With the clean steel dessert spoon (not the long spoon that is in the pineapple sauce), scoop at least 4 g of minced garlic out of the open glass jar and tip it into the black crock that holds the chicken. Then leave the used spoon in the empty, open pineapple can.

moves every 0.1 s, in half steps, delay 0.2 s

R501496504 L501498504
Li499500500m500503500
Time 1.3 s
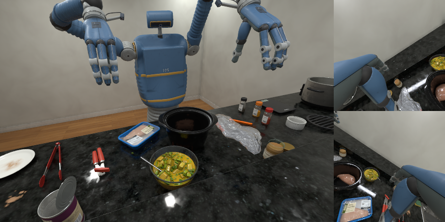C526 R445534414500600500533500406154t526483696i537667699m507668700r478668694e348474515 L595527418500600500467500594154t526517696i537333698m507332700r478331694e575438558

Li496500500m500531498r500517502
Li493500499m501570477r500566490
Li491500499m503587440r502594454
L501496506m503564432r504581417
Lm503528450r504539425
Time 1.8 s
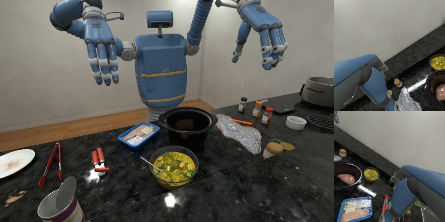C526 R445534414500600500533500406154t526483696i537667699m507668700r478668694e348474515 L595527418500600500467500594117t526518696i529333698m509416659r479415667e575438558

hold
Lm500502490r500500488
Lm500500493r500500497
Lt500498501i500507502
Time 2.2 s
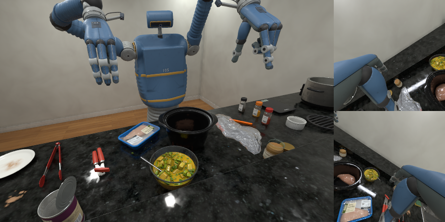C526 R445534414500600500533500406154t526483696i537667699m507668700r478668694e348474515 L595527418500600500467500594110t526518696i527333697m511431623r482436608e575438558

R499496504 L499500506500504500500t500490502i500517502
R493494504 L496504511500508500500t500489502i500518502
R480490503 L492514520500518500500t500489501i500513500
R468486503 L490522529500526500500t500489500i500512500
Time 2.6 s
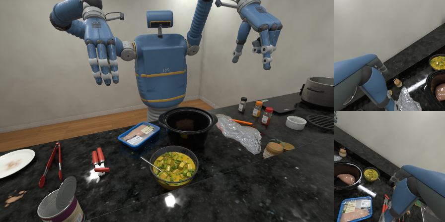C526 R444534414500600500533500406154t526483696i537667699m507668700r478668694e348474515 L594527418500600500468500595094t527509698i527349700m511430620r482436607e576438558

R455482502 L485534541498538500500t500490500i500512500
R445478503 L479544552499548502500t499490500i499513500
R438478500 L473554562500560502500t499490500i499512500
R436478500 L469560569501568504500t500490500i500512500
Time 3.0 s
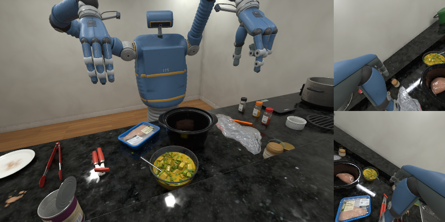C526 R438533414500600500533500406154t526483696i537667699m507668700r478668694e344476517 L592532423501600500485500599074t527497698i527364700m511430620r482436607e584437562

R440480500 L467566571500574502500t500491500i500512495
R447482500 L466568574501576504500t500491500i502512488
R457484500e492516500 L464570574501576504500t500491500i504512480
R467486501 L464568576501576504500t500490500i503510484
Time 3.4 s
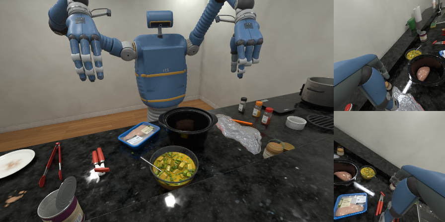C526 R429530413501600500533500406154t526483696i537667699m507668700r478668694e339480520 L587543433502600500523500597054t526485698i527380694m511430620r482436607e606441568

R480490503 L464568576501576506500t500490497i502510491
L466568576503578505500t501490492i501510498
L466568576503578505500t502489485i501506499
L468570573503578503500t503489480i501506499
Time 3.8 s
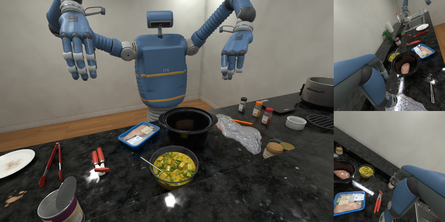C526 R424529413501600500533500406154t526483696i537667699m507668700r478668694e338483521 L581554444502600499560500580035t527473696i531394679m511430620r482436607e626455570

R501496504 L467572569503576503500t502489485
L466572564503576503500t501491492i500503500
L466572555503576503500t500492498
L466572547503578503500t500494500
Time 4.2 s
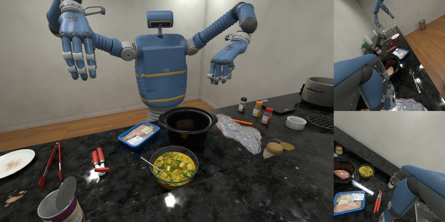C526 R424529413500600500533500406154t526483696i537667699m507668700r478668694e338483521 L575566456501600499590499543017t530457676i532399678m511430620r482436607e636469566

L467572536503578503500t500495500
L468574530504578501500t500496500
L469574524504576501500t500500499
L470574519502576500500t500499499i500502499
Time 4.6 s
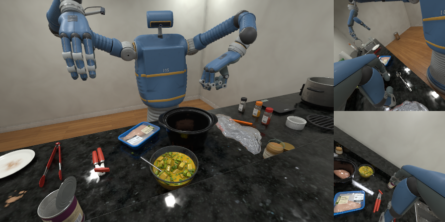C526 R424529413500600500533500406154t526483696i537667699m507668700r478668694e338483521 L570576461500600499600500508011t530452676i532399678m511430620r482436607e637482557

L467572518502576500500t500496498i501506498m500500496r500499496
L467572516502576500500t500499500i500501500m500499500r500499500e426582404
L467572516502576500500t500499501i500498501m500500501r500500501e419578408
L469572516502576500500
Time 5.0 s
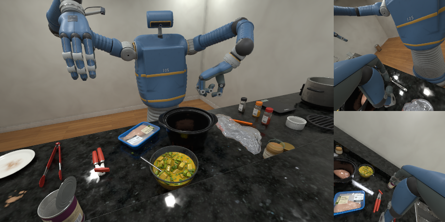C526 R424529413500600500533500406154t526483696i537667699m507668700r478668694e338483521 L565589464500600499592500462008t530449675i532402678m511430618r482435605e629492544

L469572516501576498500
L469570516501576498500
L469568516500574498500
L471562515500568498500
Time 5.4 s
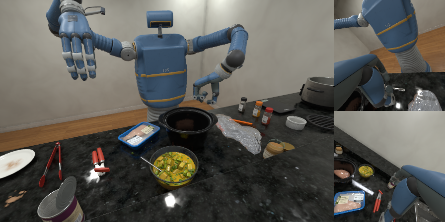C526 R424529413500600500533500406154t526483696i537667699m507668700r478668694e338483521 L560599465499600500573501431009t529450676i532399678m511430620r482435607e617502532

L475554514500560498500
L478546513500550498500
L484534510500538498500
L490524509500526498500
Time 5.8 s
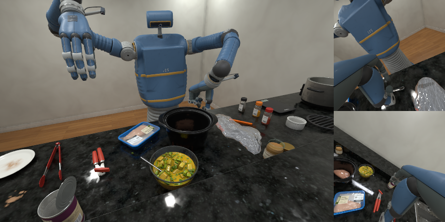C526 R424529413500600500533500406154t526483696i537667699m507668700r478668694e338482521 L556609467499600500544501410009t529450676i532399678m511430620r482435607e606508525

L496514507500516498500
hold
hold
hold
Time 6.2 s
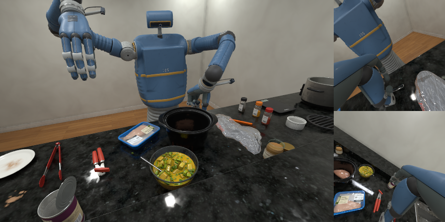C526 R424529413500600500533500406154t526483696i537667699m507668700r478668694e338482521 L554612468500600500533501406009t529450676i532399678m511430620r482435607e602509523

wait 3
R501492506 L503494505
R504492507
hold
L501496506
hold
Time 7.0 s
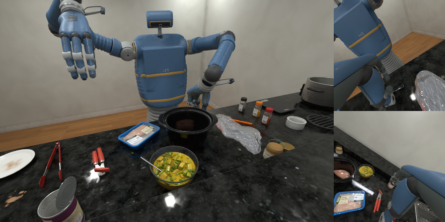C526 R424528413500600500533500406154t526483696i537667699m507668700r478668694e338482521 L555612468500600500533500406009t529450676i532399678m511430620r482435607e602509524

R501496504
hold
L501502504
L501510504
L499526502
L499544502
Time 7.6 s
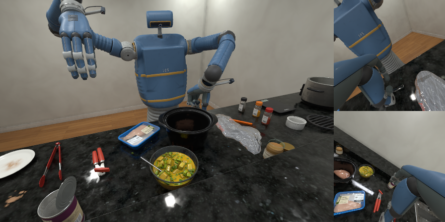C526 R424528414500600500533500406154t526483696i537667699m507668700r478668694e338482521 L554612468500600500533500406009t529450676i532399678m511430620r482435607e602509524

L497556503e478552485
L499560502e477558483
L499556502
L499546502
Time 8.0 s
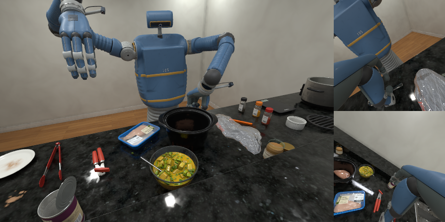C526 R424528413500600500533500406154t526483696i537667699m507668700r478668694e338482522 L554620468500600501533501406009t529450676i532399678m511430620r482435607e601514522

L501536504
L501524504
L501514504
hold
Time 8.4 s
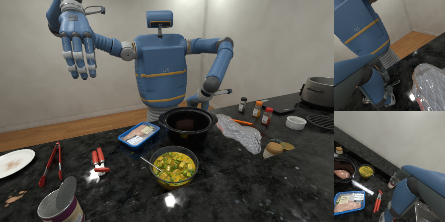C526 R424528413500600500533500406154t526483696i537667699m507668700r478668694e338482522 L554627468500600501533501406009t529450676i532399678m511430620r482435607e600519522

hold
hold
Lt500497500i500502500
Lt500495500i500505500
hold
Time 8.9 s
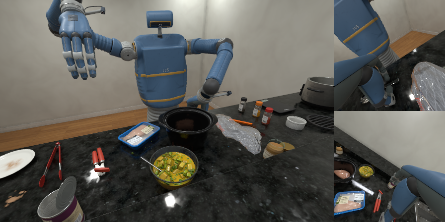C526 R424528414500600500533500406154t526483696i537667699m507668700r478668694e338482521 L554628468500600500533500406008t530449676i532400678m511430620r482435607e600519521

Lt500497500i500505500
Lt500498500i501505500
Lt500498500i501505500
Lt500497500i501505500
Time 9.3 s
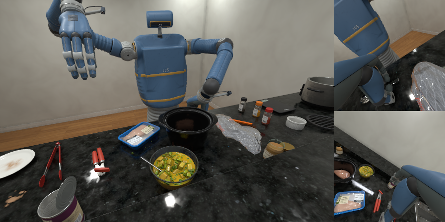C526 R424528414500600500533500406154t526483696i537667699m507668700r478668694e338482521 L554628468500600500533500406001t530445676i532406678m511430620r482435607e600519521

Lt500497500i500505500
Lt500496500i500505500
Lt500496500i500505500
Lt500496500
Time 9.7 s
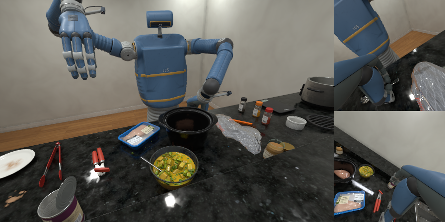C526 R424528414500600500533500406154t526483696i537667699m507668700r478668694e338482521 L554628468500600500533500406000t530441676i533411679m511430620r482435607e600519521

Lt500500499i500501499r500500499
Lt500498498i500503498m500500496r500500496
Lm500501495r500500495
Lt500497499m500501495r500500495
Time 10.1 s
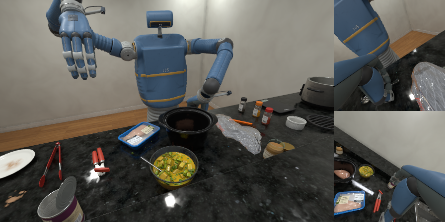C526 R424528414500600500533500406154t526483696i537667699m507668700r478668694e338482521 L554628468500600500533500406000t530440676i533413678m511430618r482435604e600519522

Li500503499m500500495r500500495
Lm500500495r500500495
Lm500500495r500499495
Lm500500495r500499496
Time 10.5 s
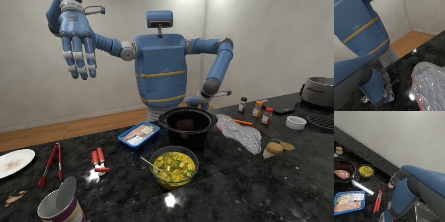C526 R424528414500600500533500406154t526483696i537667699m507668700r478668694e338482521 L554628468500600500533500406000t529440676i533414678m511430612r482435599e600519522

Lm500500495r500499496
hold
L501496504m500499497r500498498
L501494504
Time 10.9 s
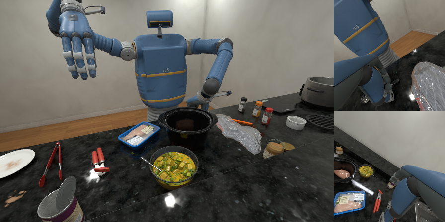C526 R424528414500600500533500406154t526483696i537667699m507668700r478668694e338482521 L554628468500600500533500406000t529440676i533414678m511430606r482434594e600519522

L501484504
L501470504
L500450502
L501426504
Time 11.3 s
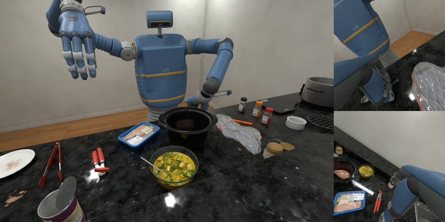C526 R424528413500600500533500406154t526483696i537667699m507668700r478668694e338482521 L554627468500600500533500406000t529440676i533414678m511429604r482432593e600518522

L501412504
L503416503
L503434503
L503462503
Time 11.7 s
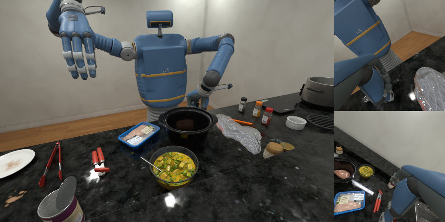C526 R424528414500600500533500406154t526483696i537667699m507668700r478668694e338482522 L554615468500600500533500406000t529440676i533414678m511429604r482432593e602510523

hold
hold
hold
hold
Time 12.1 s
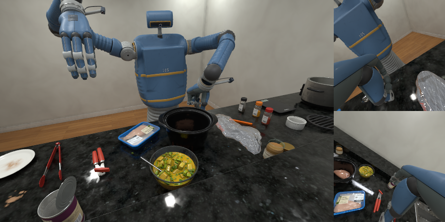C526 R424528413500600500533500406154t526483696i537667699m507668700r478668694e338482521 L554611468500600500533500406000t529440676i533414678m511429604r482432593e602508524

L501486504
L502474501
L502454500e489494498
L504434499e489488496
L503410497
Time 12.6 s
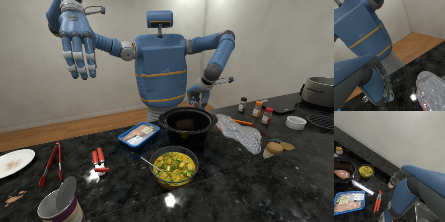C526 R424528413500600500533500406154t526483696i537667699m507668700r478668694e338482522 L554609468500600500533500406000t529440676i533414678m511429604r482432593e602507524

L505390497
L507372494
L507360494502498500500
L510364491504492499500
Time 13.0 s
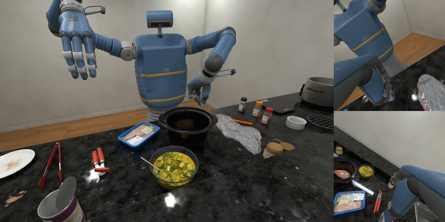C526 R424528414500600500533500406154t526483696i537667699m507668700r478668694e338482521 L554593467500600500533500406000t529440676i533414678m511429604r482432593e602500525

L512376491506484499500
L516398488509474496500
L519420485513464495500
L525444482517454494500
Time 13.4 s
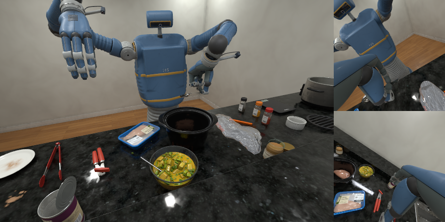C526 R424528414500600500533500406154t526483696i537667699m507668700r478668694e338482521 L555575465500600502537502407000t529440676i533414678m511429604r482432593e600492527

L528466481521444493500
L530484481523438493500t501497499m500499499
L533494482522434491500
L535502482522432491500
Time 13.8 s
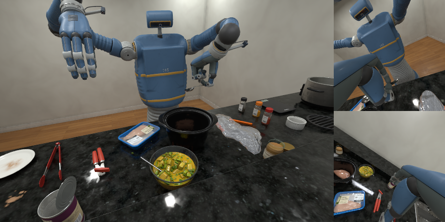C526 R424528413500600500533500406154t526483696i537667699m507668700r478668694e338482521 L559566462501599512559508420000t529440676i533414678m511429604r482432593e597494525

L537504483522430491500
L537504481523428493500
L539504483523428493500
L539504481522428491500e522546499
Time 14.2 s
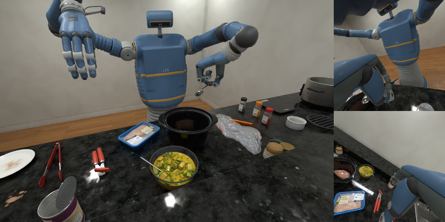C526 R424528413500600500533500406154t526483696i537667699m507668700r478668694e338482522 L565566459499596527587514452000t529439676i533414679m511428604r482432593e599500524

L537504483522430491500e532540505
L537504483522430491500
L537502483523430493500
L541502480521428493500
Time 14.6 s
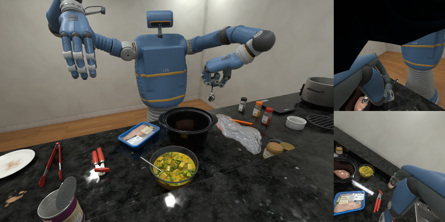C526 R424528414500600500533500406154t526483696i537667699m507668700r478668694e338483522 L569566456493593537598514485000t529439676i533414679m511428604r482432593e606504526

L543502473519428495500
L545502463518428500500
L546502452517428504500
L547504440514428509500
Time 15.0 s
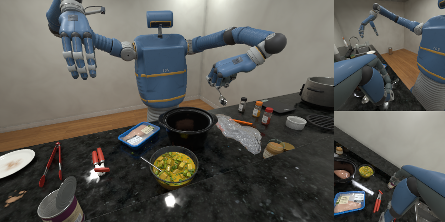C526 R424528414500600500533500406154t526483696i537667699m507668700r478668694e338483522 L574566452481588544597509524000t529439676i533414679m511428604r482432593e616503532

L551504428511428514500
L552504414508428517500
L554504405505428521500
L554506397503428522500
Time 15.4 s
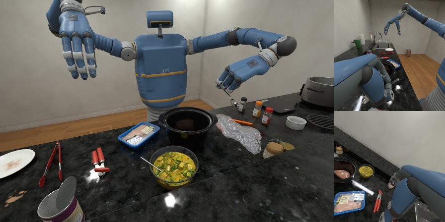C526 R424528413500600500533500406154t526483696i537667699m507668700r478668694e337483522 L580566442461582541580509559000t529439676i533414679m511428604r482432593e623506535

L555506395502426524500
L553504393502426524500
L553506393502426524500
L551504394502426524500
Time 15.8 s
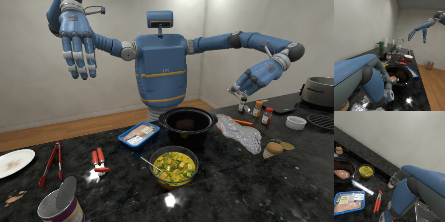C526 R424528413500600500533500406154t526483696i537667699m507668700r478668694e337483522 L587567425439575525552514585000t529439676i533414679m511428604r482432593e628512538

L551506392502426524500
L549506394502424524500
L547506394502424524500
L547506394502424524500
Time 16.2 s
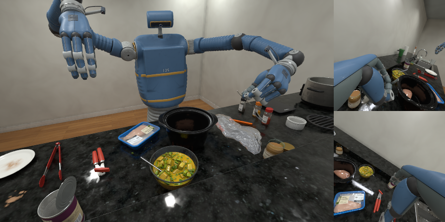C526 R424528414500600500533500406154t526483696i537667699m507668700r478668694e337483522 L593567406424565501515516598000t529439676i533414679m511428604r482432593e633514541

L546506397502424524500
L541506404503428522500
L537506413503434520500
L530504427502444516500
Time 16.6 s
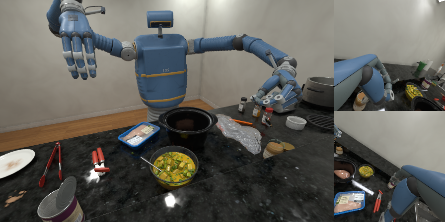C526 R424528414500600500533500406154t526483696i537667699m507668700r478668694e337483522 L600567387421555472475512596000t529439676i533414679m511428604r482432593e635514543

L525502439501454512500
L518502455500464508500
L511502469501474506500
L508502484
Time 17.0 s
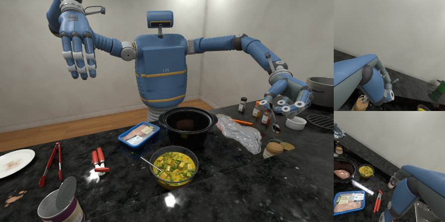C526 R424528413500600500533500406154t526483696i537667699m507668700r478668694e337483522 L605567374427548451448507585000t529439676i533414679m511428604r482432593e632514541

hold
L504498501500496500500
L501498504
hold
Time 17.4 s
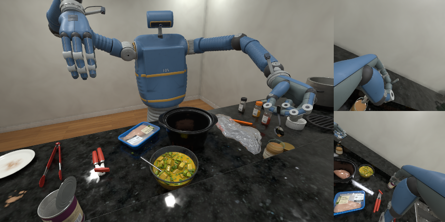C526 R424528413500600500533500406154t526483696i537667699m507668700r478668694e337483522 L606568370430547445441505580000t529439676i533414679m511428604r482432593e631513540

hold
L501508504
L503522505498500500500
L505540505
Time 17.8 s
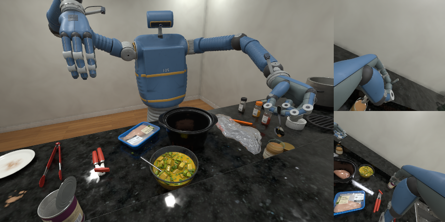C526 R424528414500600500533500406154t526483696i537667699m507668700r478668694e337483522 L606568369431547445440505580000t529439676i533414679m511428604r482432593e631514540

L507554504497500503500
L510558506495498505500
L508562506
L508558508495498505500
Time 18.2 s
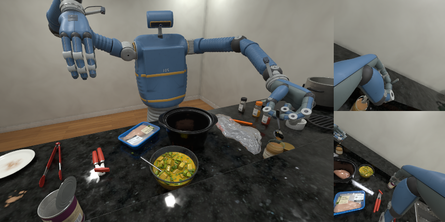C526 R424528414500600500533500406154t526483696i537667699m507668700r478668694e337483522 L607574369430546445440506580000t529439676i533414679m511428604r482432593e631521540

L508556508
L508554508
L504552507500500500500
L499544504504500493500
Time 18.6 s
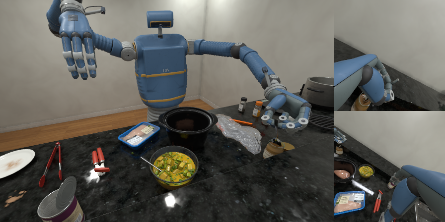C526 R424528413500600500533500406154t526483696i537667699m507668700r478668694e337483522 L608583370430544444440506580000t529439676i533414679m511428604r482432593e632531540

L490534500509500486500
L478512495516502474500e442452452
L465490490520506462500
L456474488524510453500
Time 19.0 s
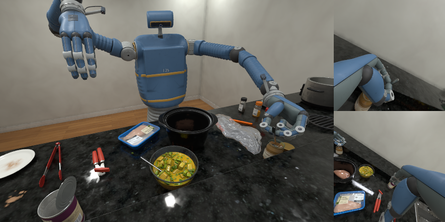C526 R424528413500600500533500406154t526483696i537667699m507668700r478668694e337483522 L607592369432549446441507580000t529439676i533414679m511428604r482432593e629532538

L454470488525514449500
L453478492528516442500
L452486495529520438500
L449502500529522430500
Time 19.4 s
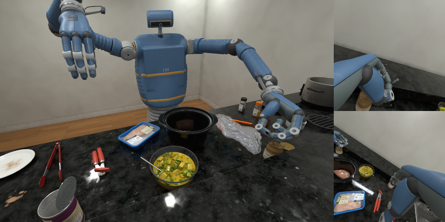C526 R424528413500600500533500406154t526483696i537667699m507668700r478668694e337482522 L601591368441567455447510584000t529439676i533413679m511428604r482432593e617515530

L448516506527524424500
L449526512524526420500
L455530517522526419500
L459524526519524424500
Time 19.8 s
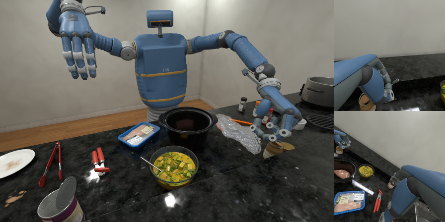C526 R424528413500600500533500406154t526483696i537667699m507668700r478668694e337482522 L594593368464589473462513592000t529439676i533413679m511428604r482432593e595506521

L454510533517522432500
L438482543515518451500e401466490
L415452549511516469500e413442504
L392434556508512484500
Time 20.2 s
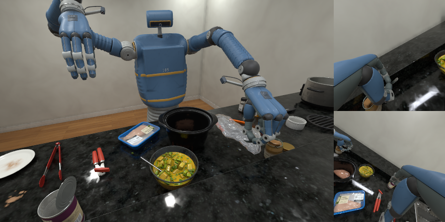C526 R424528413500600500533500406154t526483696i537667699m507668700r478668694e338482522 L589598372498599485481515597000t530440676i533413679m511428604r482432593e577498518

L378434559506512492500
L369442562506510499500
L365454562504512501500i501504497
L361468563504512501500
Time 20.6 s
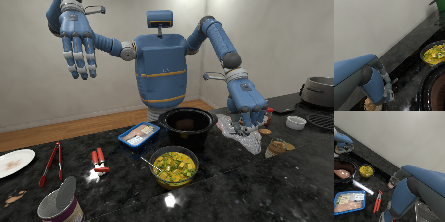C526 R424528414500600500533500406154t526483696i537667699m507668700r478668694e338482522 L571588381508599487489514598000t530440676i533413679m511428604r482432593e563482523

L359482566504512501500
L357490566504512501500
L357496566505512503500e435478519
L357496566505512503500e455480517
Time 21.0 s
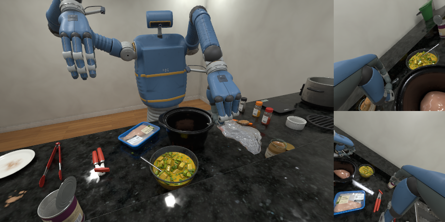C526 R424528414500600500533500406154t526483696i537667699m507668700r478668694e338482521 L550585390507599487495513599000t530440676i533413678m511428604r482432593e550471529

L357498566503512503500e475482514
L355498567503512503500e489484513
L355496567503512503500e498490509
L357496566503512503500e505494503
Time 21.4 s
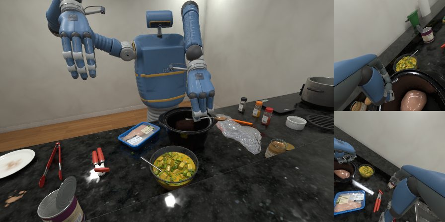C526 R424528414500600500533500406154t526483696i537667699m507668700r478668694e338482521 L531585399506599487500513599000t530440676i533413678m511428604r482432593e541464534

L361494563503512503500e512498499
L374496558503510503500e519504492
L391494550503510503500e522510489
L415496540e527516483
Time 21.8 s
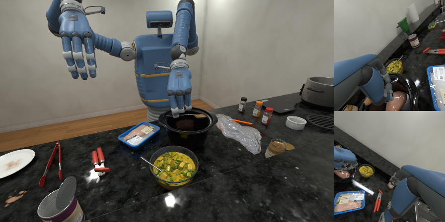C526 R424528414500600500533500406154t526483696i537667699m507668700r478668694e338482521 L507585410505599488506512599000t530440676i533413678m511428604r482432593e537461538

L437496531501506504500e528518481
L463496519e528520479
Le526520480
hold
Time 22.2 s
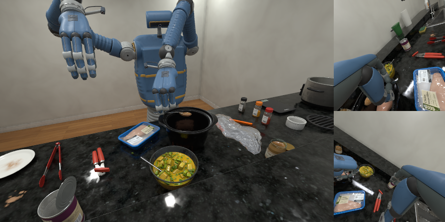C526 R424528414500600500533500406154t526483696i537667699m507668700r478668694e338482521 L496585414505599488509512599000t530440676i533413678m511428604r482432593e537460539

hold
hold
hold
hold
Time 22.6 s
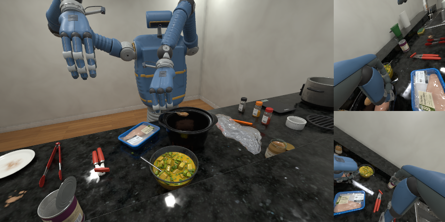C526 R424528413500600500533500406154t526483696i537667699m507668700r478668694e338482521 L495585415503599488510512599000t530440676i533413678m511428604r482432593e539460538

L499496506
hold
hold
hold
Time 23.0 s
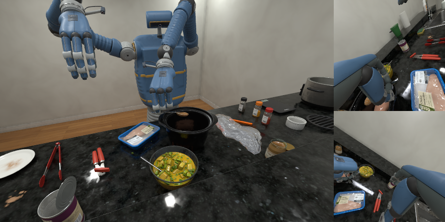C526 R424528414500600500533500406154t526483696i537667699m507668700r478668694e338482521 L495585415503599488510511599000t530440676i533413678m511428604r482432593e539460538

hold
hold
hold
hold
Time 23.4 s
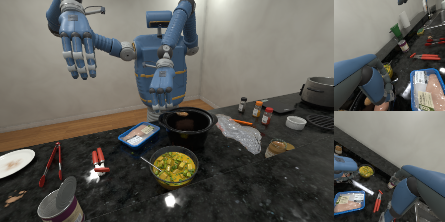C526 R424528414500600500533500406154t526483696i537667699m507668700r478668694e338482521 L495585415503599488510511599000t530440676i533413678m511428604r482432593e539460538

hold
hold
hold
hold
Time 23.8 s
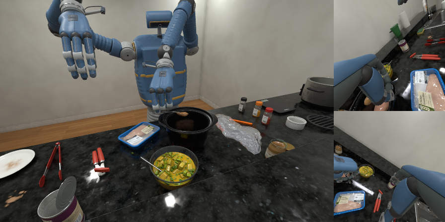C526 R424528414500600500533500406154t526483696i537667699m507668700r478668694e338482521 L495585415503599488510511599000t530440676i534413678m511428604r482432593e539460538

Ri499500500m500496500
Ri496500500m500469496r500480502
Ri492500499m501425472r500439490
Ri491500499m503412435r502403449
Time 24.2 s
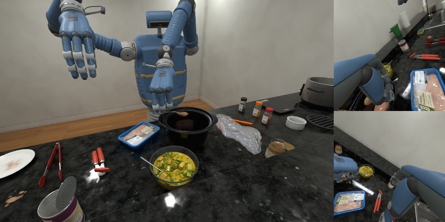C526 R424528414500600500533500406154t526483696i537667698m507665700r478668694e338482521 L495585415503599488510511599000t530440676i534413678m511428604r482432593e539460538

Rm504438429r503419422
Rm503476450r503459430
Rr502492464
Rm500499493r501499488
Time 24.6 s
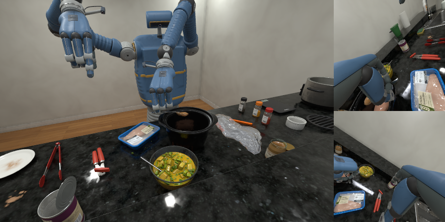C526 R424528414500600500533500406111t526482696i527667697m510572632r480566633e338482521 L495585415503599488510511599000t530440676i534413678m511428604r482432593e539460538

Rr500501493
Rt500501500i500496501
Rt500509502i500483502 L501494504500500502500
Rt500513502i500481502 L503490503504502507500
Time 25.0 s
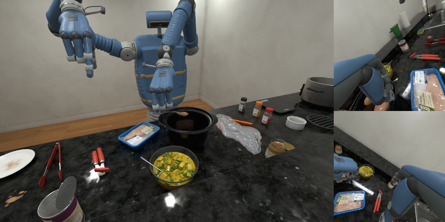C526 R424528413500600500533500406110t527482696i527667697m511570620r481564609e338482521 L495585415503599488510511599000t530440676i534413678m511428604r482432593e539460538

Rt500514502i500485501 L509480502508502517500e604530461
Ri499488500 L515472501514504525500
Ri499488500 L520464497518504535500
Ri500489500 L522458497522506540500
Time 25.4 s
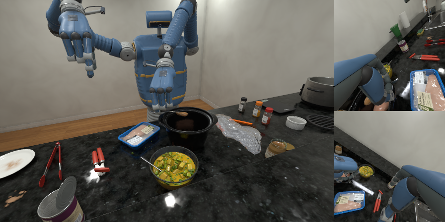C526 R424528414500600500533500406087t526495698i527647700m511570619r481564607e338482521 L494584415499600490510510599000t530440676i534413678m511428604r482432593e549461535

R507496504500498500500t500502498i500488500 L524456496523506544500
R515496505500494500500t500507499i500488500 L524454496524508548500
R532496505500488500500t500509499i500488500 L526456496524506548500
R550498505498480500500t500510500i500488500 L530460497522506550500
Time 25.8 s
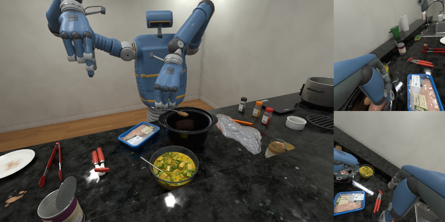C526 R425528413500600500533500406075t527500699i526631700m511570619r481564607e338482521 L496578415480598502511501599000t530440676i534413678m511428603r482432593e577471530

R575498503498472499500t500511500i501488500 L538464497518506551500
R596498504498464499500t500512500i501488500 L545468498514504552500
R612498505497458497500t500511500i501488500e550482449 L551472498510502553500
R622498504497454497500t500511500i501488500e558486441 L555476497506500554500
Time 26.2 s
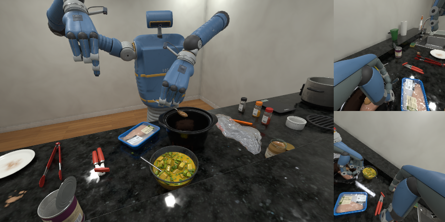C526 R432528413500600499543499410054t527513698i527617700m511570619r481564607e342479518 L499572414457589514516492598000t530440676i534414678m511428603r482432593e598488527

R628498505497452495500t500511500i500495500e563490436 L557480499506500552500
R630498504497452495500t500512500i500495500e568492433 L557482499504500552500i500503499
R632498504496450493500t500513500i500497500 L555482499505500554500
R632500504496450493500t500514500 L555480499505500554500
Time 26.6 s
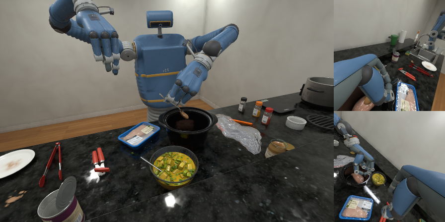C526 R451529413501600499564499424035t527526698i528606700m511570619r481564607e351476510 L506568414435574518518493598000t530440676i534414678m511428603r482432593e613506529

R632500504496450493500t500514500i500498500 L555482499506500554500
R632500504496450493500t500501500i500498500 L553482500506500554500
R630500504496452493500t500507498i501490498m500500498r500500497e595516422 L553484498506500552500
R630502504496454493500t500504500i500499500m500500501r501500500e601522421 L549484499506500550500
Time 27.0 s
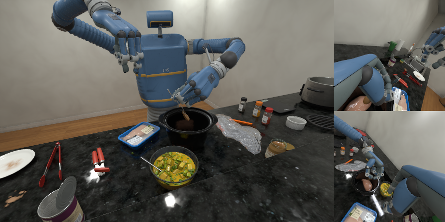C526 R474529413504600498585496447017t527543698i528602700m511570619r481564607e362474500 L514564413416550519520496598000t530440676i533414678m511428603r482432593e622526532

R628508505499456494500t501509498i501494498m500500499r500500499e605526424 L541486501504500544500
R628512505499460494500t501516496i502488496m500500496r500501496e610528427 L531488501504500534500
R625516506499464494500t499500500i500501500m500500501r500500501e611530431 L519492504502500524500
R620520505497470495500t499497502i499508502
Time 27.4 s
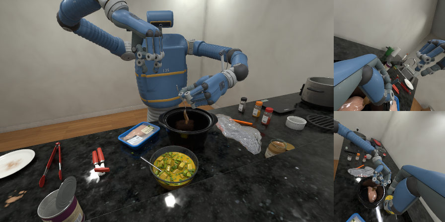C526 R494530413506600499595494470005t527551696i530594698m511570618r481565605e377476489 L521561412406528520521498598000t530440676i533414678m511428603r482432593e623541535

R608522506497474495500i498512503
R594520505497480497500r500500501
R573516504497484497500
R552510504
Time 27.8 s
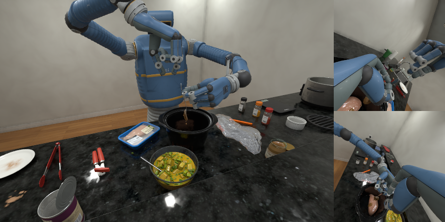C526 R512534413507600500599493485011t526548698i529601700m511570620r482564607e392479482 L522560412405522520521499598000t530440676i533414678m511428603r482432593e623544535

R532504505499494496500
R515502505
hold
hold
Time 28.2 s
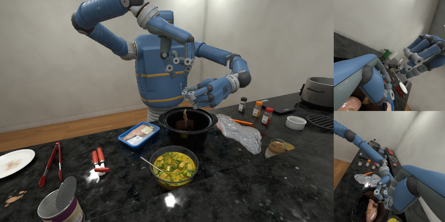C526 R519535413508600500599492490012t526548698i529601700m511570620r482564607e397480480 L522560412405522520521499598000t530440676i533414678m511428603r482432593e623544535

hold
hold
hold
hold
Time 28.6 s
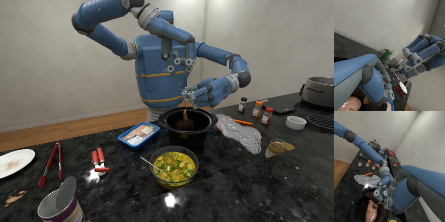C526 R519536413509600500599491490012t526548698i529601700m511570620r482564607e397481479 L521560412405522521521499598000t530440676i533414678m511428603r482432593e623544535

hold
R501496504
hold
hold
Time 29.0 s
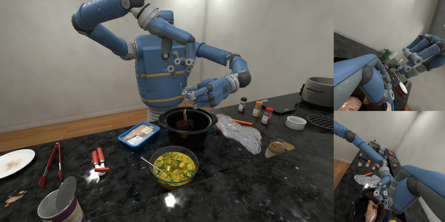C526 R519536413509600500599491490012t526548698i529601700m511570620r482564607e397481479 L522560412405522521521499598000t530440676i533414678m511428603r482432593e623544535

hold
hold
hold
hold
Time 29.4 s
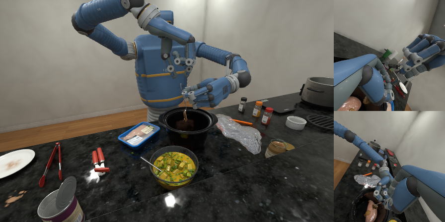C526 R519536413509600500599491490012t526548698i529601700m511570620r482564607e397481479 L521560412405522521521499598000t530440676i533414678m511428603r482432593e623544535

hold
hold
hold
hold
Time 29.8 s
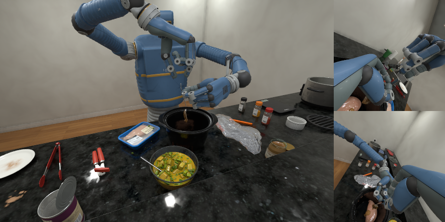C526 R519536413509600500599491490012t526548698i529601700m511570620r482564607e397481479 L521560412405522521521499598000t530440676i533414678m511428603r482432593e623544535

hold
hold
hold
hold
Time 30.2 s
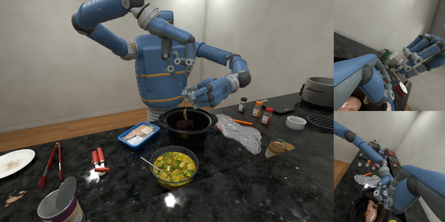C526 R519536413509600500599491490012t526548698i529601700m511570620r482564607e397481479 L521560412405522521521499598000t530440676i533414678m511428603r482432593e623544535

hold
hold
hold
hold
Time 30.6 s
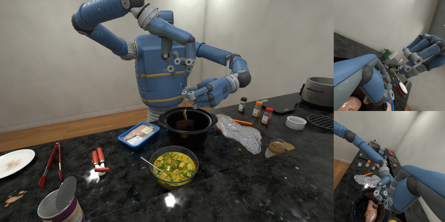C526 R519536413509600500599491490012t526548698i529601700m511570620r482564607e397481479 L521560412405522521521499598000t530440676i533414678m511428603r482432593e623544535

hold
hold
hold
hold
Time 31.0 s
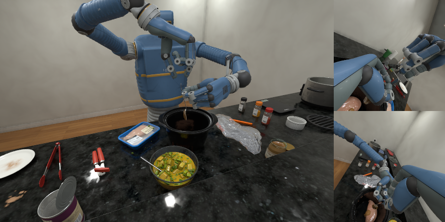C526 R519536413509600500599491490012t526548698i529601700m511570620r482564607e397481479 L521560412405522521521499598000t530440676i533414678m511428603r482432593e623544535

hold
hold
hold
hold
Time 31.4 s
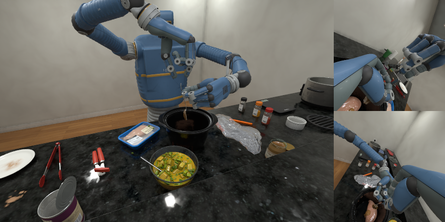C526 R519536413509600500599491490012t526548698i529601700m511570620r482564607e397481479 L521560412405522521521499598000t530440676i533414678m511428603r482432593e623544535

hold
hold
hold
hold
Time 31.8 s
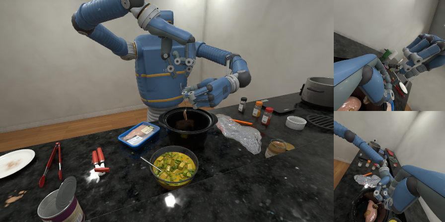C526 R519536413509600500599491490012t526548698i529601700m511570620r482564607e397481479 L521560412405522521521499598000t530440676i533414678m511428603r482432593e623544535

hold
hold
hold
hold
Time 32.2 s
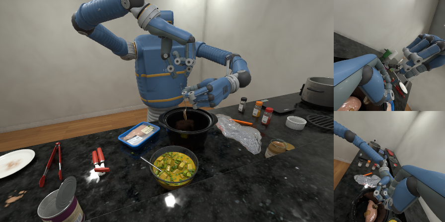C526 R519536413509600500599491490012t526548698i529601700m511570620r482564607e397481479 L521560412405522521521499598000t530440676i533414678m511428603r482432593e623544535

hold
hold
hold
hold
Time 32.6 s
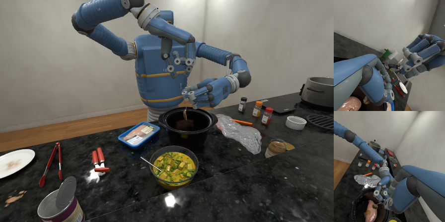C526 R519536413509600500599491490012t526548698i529601700m511570620r482564607e397481479 L521560412405522521521499598000t530440676i533414678m511428603r482432593e623544535

hold
hold
hold
hold
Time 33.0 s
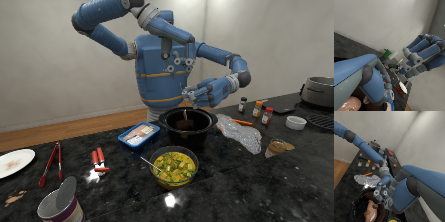C526 R519536413509600500599491490012t526548698i529601700m511570620r482564607e397481479 L521560412405522521521499598000t530440676i533414678m511428603r482432593e623544535

hold
hold
hold
hold
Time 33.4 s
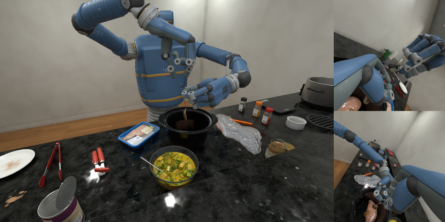C526 R519536413509600500599491490012t526548698i529601700m511570620r482564607e397481479 L521560412405522521521499598000t530440676i533414678m511428603r482432593e623544535

hold
hold
hold
hold
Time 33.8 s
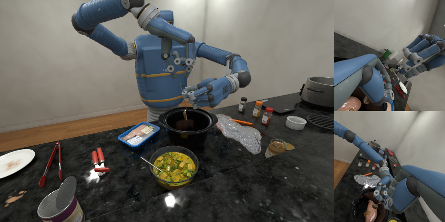C526 R519536413509600500599491490012t526548698i529601700m511570620r482564607e397481479 L521560412405522521521499598000t530440676i533414678m511428603r482432593e623544535

hold
hold
hold
hold
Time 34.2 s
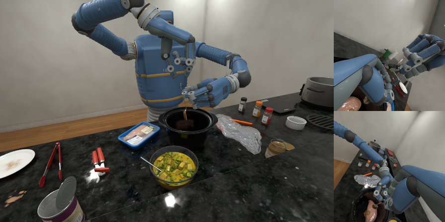C526 R519536413509600500599491490012t526548698i529601700m511570620r482564607e397481479 L521560412405522521521499598000t530440676i533414678m511428603r482432593e623544535

hold
hold
hold
hold
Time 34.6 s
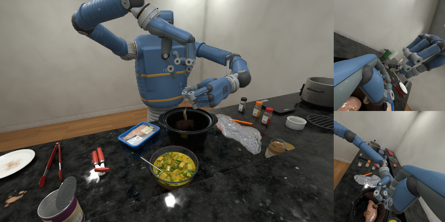C526 R519536413509600500599491490012t526548698i529601700m511570620r482564607e397481479 L521560412405522521521499598000t530440676i533414678m511428603r482432593e623544535

hold
hold
hold
hold
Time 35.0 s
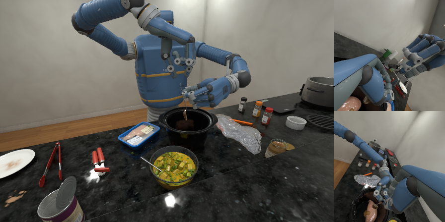C526 R519536413509600500599491490012t526548698i529601700m511570620r482564607e397481479 L521560412405522521521499598000t530440676i533414678m511428603r482432593e623544535

hold
hold
hold
hold
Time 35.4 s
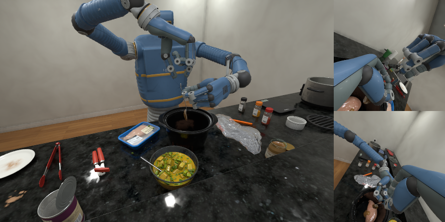C526 R519536413509600500599491490012t526548698i529601700m511570620r482564607e397481479 L521560412405522521521499598000t530440676i533414678m511428603r482432593e623544535

hold
hold
hold
hold
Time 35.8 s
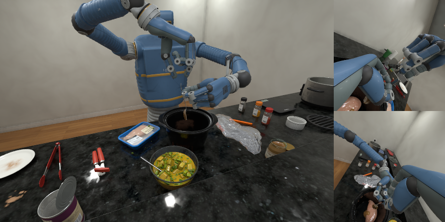C526 R519536413509600500599491490012t526548698i529601700m511570620r482564607e397481479 L521560412405522521521499598000t530440676i533414678m511428603r482432593e623544535

hold
hold
hold
hold
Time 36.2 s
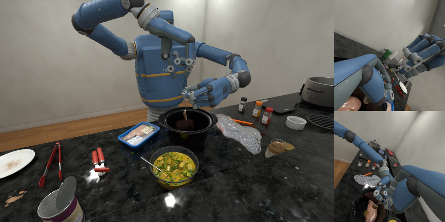C526 R519536413509600500599491490012t526548698i529601700m511570620r482564607e397481479 L521560412405522521521499598000t530440676i533414678m511428603r482432593e623544535

hold
R501504506498500500500
R501512506496498499500
R502526508
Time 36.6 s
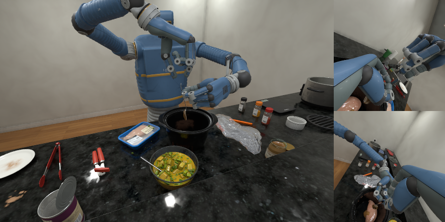C526 R519536413509600499599491490012t526548698i529601700m511570620r482564607e397481479 L521560412405522521521499598000t530440676i533414678m511428603r482432593e623544535

R502534508493498497500
R501538506
R503538505e507534484
R503534503e512534483
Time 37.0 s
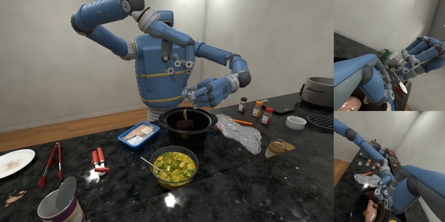C526 R519540413510599497599490491012t526548698i529601700m511570620r482564607e395482479 L521560412405522521521499598000t530440676i533414678m511428603r482432593e623544535

R505532505e514532482
R505526503e517524486
R503518503
R503510503
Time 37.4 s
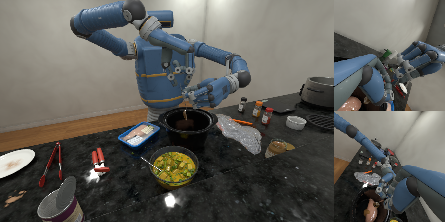C526 R520546413510599496599490491012t526548698i529601700m511570620r482564607e394485478 L521560412405522520521499598000t530440676i533414678m511428603r482432593e623544535

hold
hold
hold
Rt500506500i500497500
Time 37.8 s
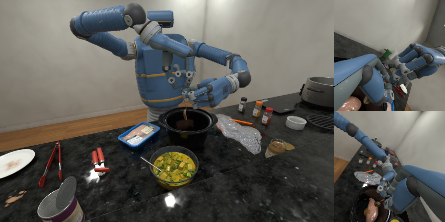C526 R520548413510599496599489491012t526548698i529601700m511570620r482564607e394486478 L521560412405522521521499598000t530440676i533414678m511428603r482432593e623544535

Rt500507500i500496500
Lt501496498i500502500
Rt500505500i501496500
Rt500505500i501496500
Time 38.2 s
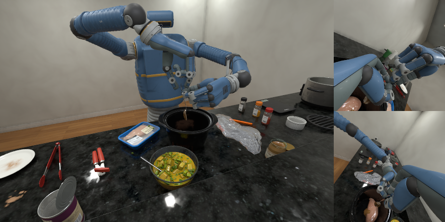C526 R520548413510599496599489491005t526553698i529598700m511570620r482564607e394486478 L521560412405522521521499598000t530440676i533414678m511428603r482432593e623544535

Rt500505500i501496500
Rt500505500i500496500
Rt500505500i500496500
Rt500500499i500496500
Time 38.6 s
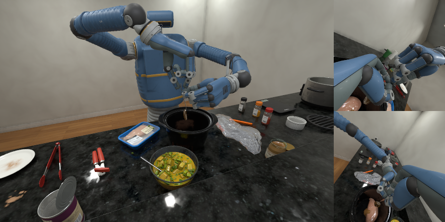C526 R520548413510599496599489491000t527559698i530594700m511570620r482564607e394486478 L521560412405522521521499598000t530439676i533414679m511428603r482432593e623544535

Rt500499499i501496500
Ri501496500
Rt500499500i501496500
Rt500499500i500496500
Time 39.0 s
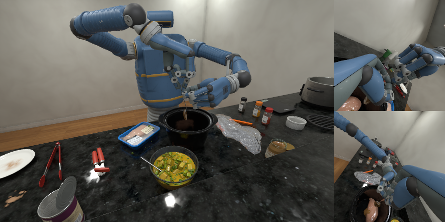C526 R520548413510599496599489491000t527559698i530589700m511570620r482564607e394486478 L522560412405522521521499598000t530439676i533414679m511428603r482432593e623544535

Rt500503499i500498499m500500499r500500499
Rt500507498i500494497m500500495r500500496
Rt501511497i502491496m500499495r500500495
Rm500499495r500500495
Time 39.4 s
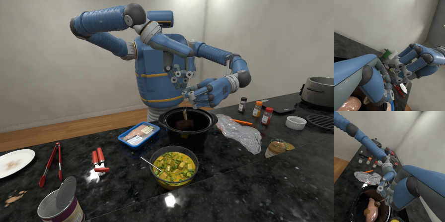C526 R520548413510599496599489491000t527559697i530586700m511570620r482564606e394486478 L521560412405522521521499598000t530439676i533414679m511428603r482432593e623544535

Rm500500495r500500495 Lt501498499i500501499
Rm500500495r500500495 Lt500500499i500500501
Rm500500495r500501495 Lt500502500i500498500
Rm500500495r500501496 Lt500503500i500496501
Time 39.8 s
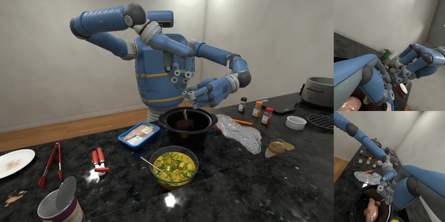C526 R520548413510599496599489491000t527562697i531585699m511569612r482565600e394486478 L521560412405522520521499598000t530440676i533414678m511428603r482432593e623544535

Rt501507498m500500495r500501496 Lt500504500i500495500
Rm500500495r500501496 Lt500508500i499490500m500500503r500501503
Rm500501496r500501496 Lt499514501i498488499m500501509r500502508
Lt499510500m500500510r500501509
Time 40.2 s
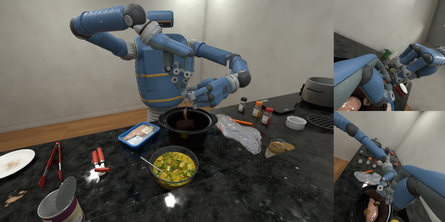C526 R520548413510599496599489491000t526562697i531585699m511569606r482566594e394486478 L521560412405522521521499598000t530443676i533410679m511428603r482432593e623544535

Rm500502497r500502498 Lt500503500i499495500m500500509r500501508
Lm500501507r500501506
Lm500500504
Lt500498500m499500503
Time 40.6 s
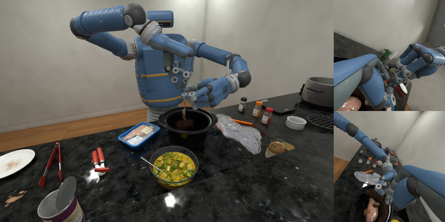C526 R520548413510599496599489491000t526562697i531585699m511571602r482568590e394486478 L521560412405522521521499598014t529453676i532399678m511429615r482434603e623544535

Lm499500502r500500501
hold
hold
L509494504m500500501
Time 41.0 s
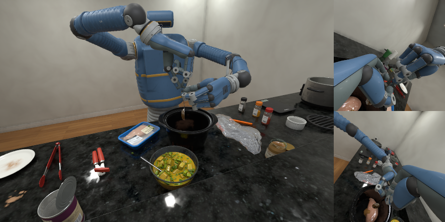C526 R520548413510599496599489491000t526562697i531585699m511572601r482568590e394486478 L521560412405522521521499598011t530451676i532398679m510430619r482435606e623544535

R499496504 L517492502
R493492497500502498500 L534486498
R484490492500506498500 L550478494
R468482477499514496500t502508498i500493498r499501500 L564468491e480492484
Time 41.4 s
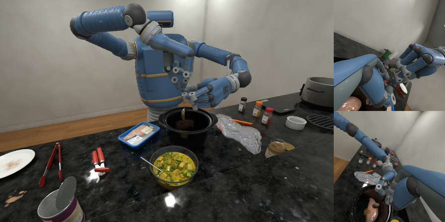C526 R520548413510599496599489491000t526562697i531585699m511572601r482568590e394486478 L523560412405522520521499598011t530451676i532398679m510430619r482435606e623544535

R453478466499520496500 L571456489e477488481
R433470450499528494500 L575444489
R418464437499534494500 L577436488
R400460423498540492500 L574434491
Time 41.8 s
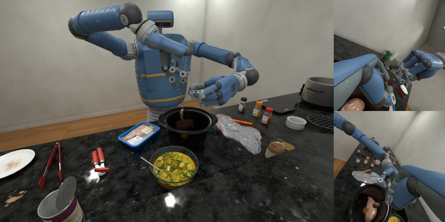C526 R515546409512599495598488484000t526562697i530585699m511572601r481569590e389485480 L532555410405522520521499598011t530451676i532398679m510430620r482435606e624542535

R389456413498544490500e453498519 L568436492
R382458407496544491500e455502519 L554448495
R377460404496544493500e462506515 L540460497
R376466402496542493500 L523476501
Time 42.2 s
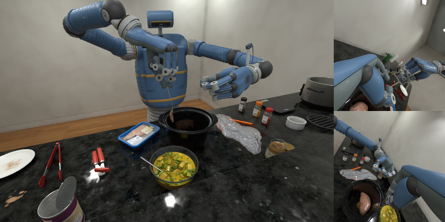C526 R500541396515599492592483464000t526562697i530585699m511572601r481569590e378483485 L544546407405523520521499598011t530451676i532398679m510430620r482435606e623536534

R376468402497540495500
R376470402495538495500 L505494505
R376472402493536496500
R376472402493536496500e497512497
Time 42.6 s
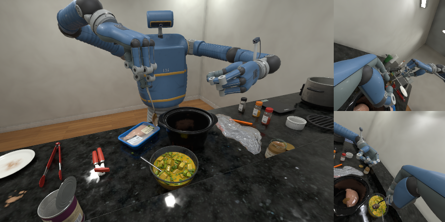C526 R478535378518598487579478443000t526562697i530585699m511572601r481569590e372483489 L547542406405523520521499598011t530451676i532398679m510430620r482435606e623534533

R376472402493536496500e504514491
R376472402493536497500t503508498e513514487
R376474402493536497500
R378472401491536498500
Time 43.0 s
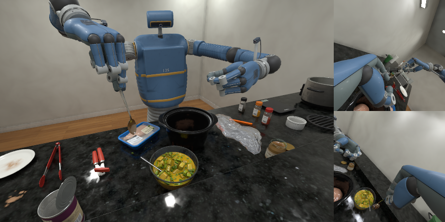C526 R461532364518597482568475431000t526562697i530585699m511572601r481569590e369485490 L548542406405523520521499598011t530451676i532398679m510430620r482435606e623534533

R379474403491536498500
R384484408491534498500
R392498414491534498500
R404520424491530498500
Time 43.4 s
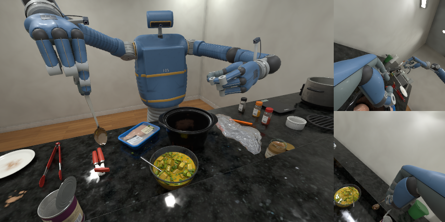C526 R438529346516596476551471419000t526562697i530586700m511572601r481569590e371485489 L548543406405522520521499598011t530451676i532398679m510430620r482435606e623534534

R419544435492528500500e528540469
R437562449492524500500
R454574463494520499500
R470578476494516499500
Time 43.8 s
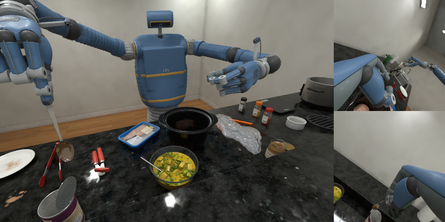C526 R425532335514595472539469414000t526562697i530586700m511572601r481569590e373489486 L548543406405523520521499598011t530451676i532398679m510430620r482435606e623534534

R483576488
R493564496496508501500
R499548502
R501528504
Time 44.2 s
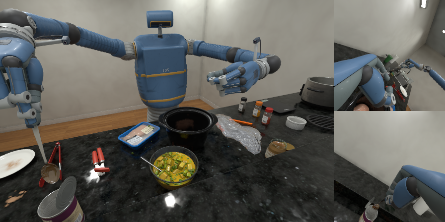C526 R419545330513594469532467411000t526562697i530586700m511572601r481569590e371493485 L548543406405522521521499598011t530451676i532398679m510430620r482435606e623534534

R501510506
hold
hold
hold
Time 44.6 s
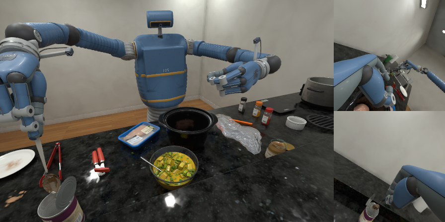C526 R419550329512594468531466411000t526562697i530586700m511572601r481569590e370493485 L548542406405522521521499598011t530451676i532398679m510430620r482435606e623534534

R499508506494500499500
R496522509486498495500
R494546510480496492500
R494564508475494491500
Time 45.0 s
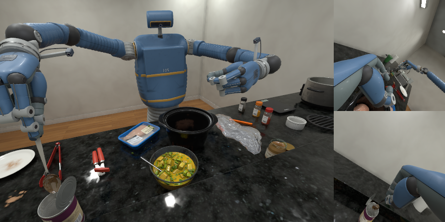C526 R419551329512594467531465411000t526562697i530586700m511572601r481569590e369494486 L548542406405522521521499598011t530451676i532398679m510430620r482435606e623534533

R498578500480494492500
R503586493
R508586490
R510586491
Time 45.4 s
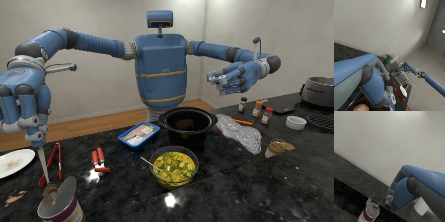C526 R418561328516589457532454417000t526562697i530586700m511572601r481569590e363502488 L547542406405523521521499598011t530451676i532398679m510430620r482435606e623534533

R509578496
R505570503
R503556505t504508497i501492497
R502546508
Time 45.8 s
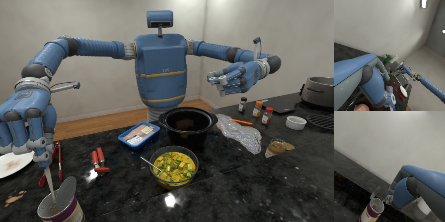C526 R419577326518588457532453418000t526562697i530586700m511572601r481569590e365510485 L548543406405522521521499598011t530451676i532398679m510430620r482435606e623534534

R504530507
R504518507
R504508507
hold
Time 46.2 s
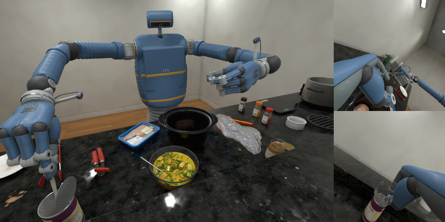C526 R419584326518588456532453418000t527562697i530585699m511572601r481569590e365514484 L547542406405523521521499598011t530451676i532398679m510430620r482435606e623534534

hold
R504492507
hold
hold
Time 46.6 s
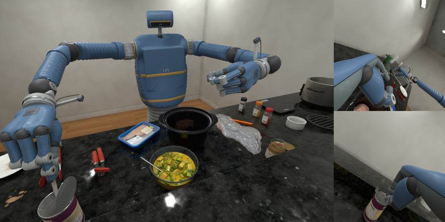C526 R419585326518588456532453418000t527562697i530585699m511572601r481569590e365514484 L548542406405522521521499598011t530451676i532398679m510430620r482435606e623534534

hold
hold
R506490507
hold
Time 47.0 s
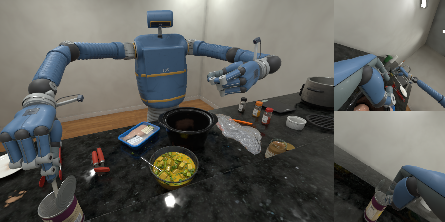C526 R419585326518588456532453418000t527562697i530585699m511572601r481569590e365514484 L548543406405522521521499598011t530451676i532398679m510430620r482435606e623534534

hold
hold
Rt503507498i501494498
Rt501502500i500498500
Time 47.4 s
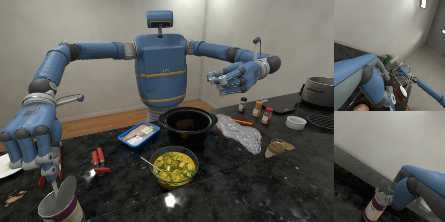C526 R419585326518588456532453418000t527562697i530585699m511572601r481569590e365514484 L548543406405522521521499598011t530451676i532398679m510430620r482435606e623534534

Rt500499500i500501500
Rt500498500i500502500
Rt500497499i499503499
Rt500496500i499504500
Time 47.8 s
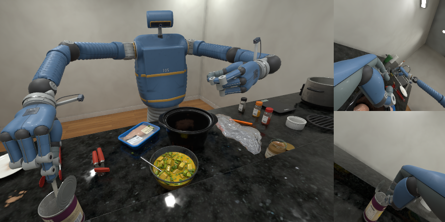C526 R419585326518588456532453418000t526561697i530586700m511572601r481569590e365514484 L548542406405522521521499598011t530451676i532398679m510430620r482435606e623534534

Rt500489500i498512500m500499508r500497507
Rt500490501i498512501m500499507r501496510
Rt500492501m500499513r501496510
Rm500500507r501499509
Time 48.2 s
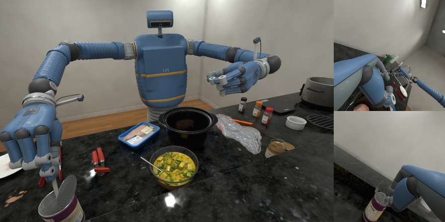C526 R419585326518588456532453418006t526551697i529597699m511571607r481566596e365514484 L548543406405522521521499598011t530451676i532398679m510430620r482435606e623534534

Rm500502506r500500506
Rt500499500m500500504r500500505
Rm500500504
hold
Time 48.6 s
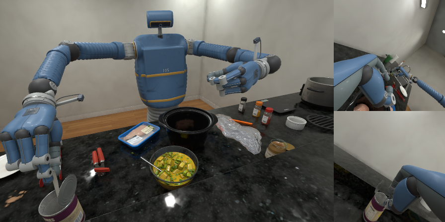C526 R419585326518588456532453418012t526548698i528600700m511571615r482565605e365514484 L548543406405522521521499598011t530451676i532398679m510430620r482435606e623534533

Rm499500503
hold
hold
R503486512t500491500i499509500
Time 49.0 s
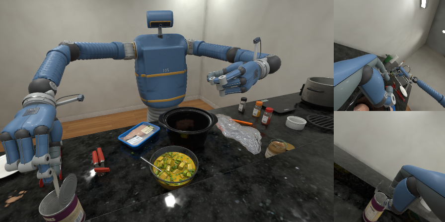C526 R419585326518588456532453418012t526548698i528600700m511570619r482565606e365514484 L548543406405522521521499598011t530451676i532398679m510430620r482435606e623534533

R502478516t500488500i498512500e505516495
R499462523e499498502
R497448530i499506500e494484508
R497428540
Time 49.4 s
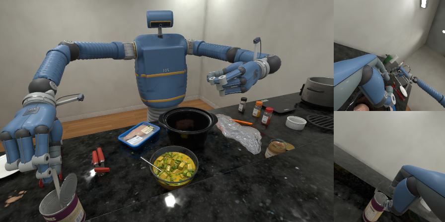C526 R419584326518588456531453418025t526539698i528609700m510571620r482565606e364513485 L548543406405522521521499598011t530451676i532398679m510430620r482435606e623534533

R499410549t500501500
R503394559i500501499
R507386566e484424530
R511390565i500501500
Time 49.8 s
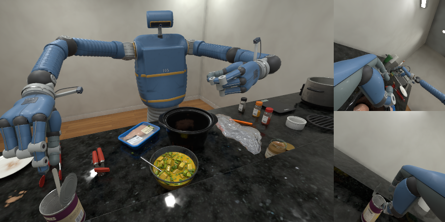C526 R418574331518588455531452418029t526536698i527612700m510571620r482565606e360502490 L548542406405522521521499598011t530451676i532398679m510430620r482435606e623534533

R512398561
R512420551
R511440538
R508464527
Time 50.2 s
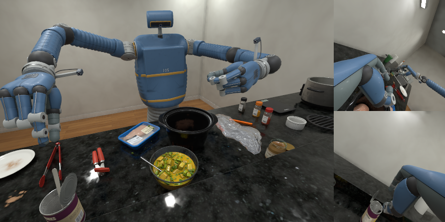C526 R418558340518587455531451418029t526537698i528613700m510570620r482565606e356488497 L548542407405522521521499598011t530451676i532398679m510430620r482435606e623534533

R508480517
hold
hold
hold
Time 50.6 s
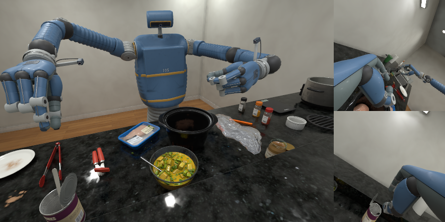C526 R419552343517588456531453418029t526537698i528613700m510570620r482565606e356485499 L547543406405522521521499598011t530451676i532398679m510430620r482435606e622534533

hold
hold
hold
R506494507
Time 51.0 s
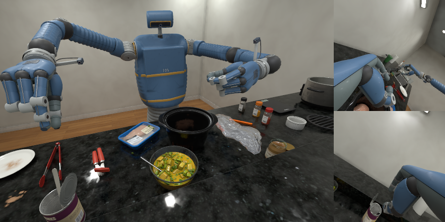C526 R419552343518588456532453418029t526537698i528613700m510570620r482565606e355485499 L548542406405522521521499598011t530451676i532398679m510430620r482435606e623534533

hold
hold
hold
hold
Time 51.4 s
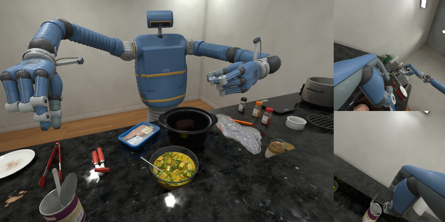C526 R419552343518588456532453418029t526537698i528613700m510570620r482565606e356485499 L548543406405522521521499598011t530451676i532398679m510430620r482435606e623534533

R504496507
hold
hold
hold
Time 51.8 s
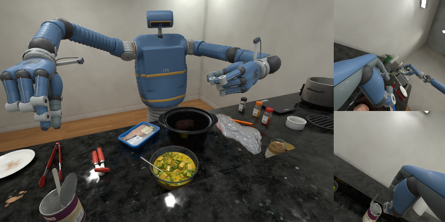C526 R419552343518588456532453418029t526537698i528613700m510570620r482565606e356485499 L548542406405522521521499598011t530451676i532398679m510430620r482435606e623534533

hold
hold
hold
hold
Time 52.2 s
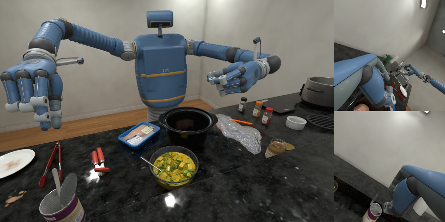C526 R419552343518588456532453418029t526537698i528613700m510570620r482565606e356485499 L548543406405522521521499598011t530451676i532398679m510430620r482435606e623534533

hold
hold
hold
hold
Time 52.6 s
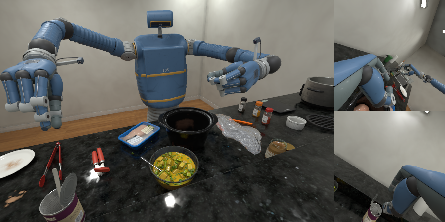C526 R419552343518588456532453418029t526537698i528613700m510570620r482565606e356485499 L548543406405522521521499598011t530451676i532398679m510430620r482435606e623534533

done
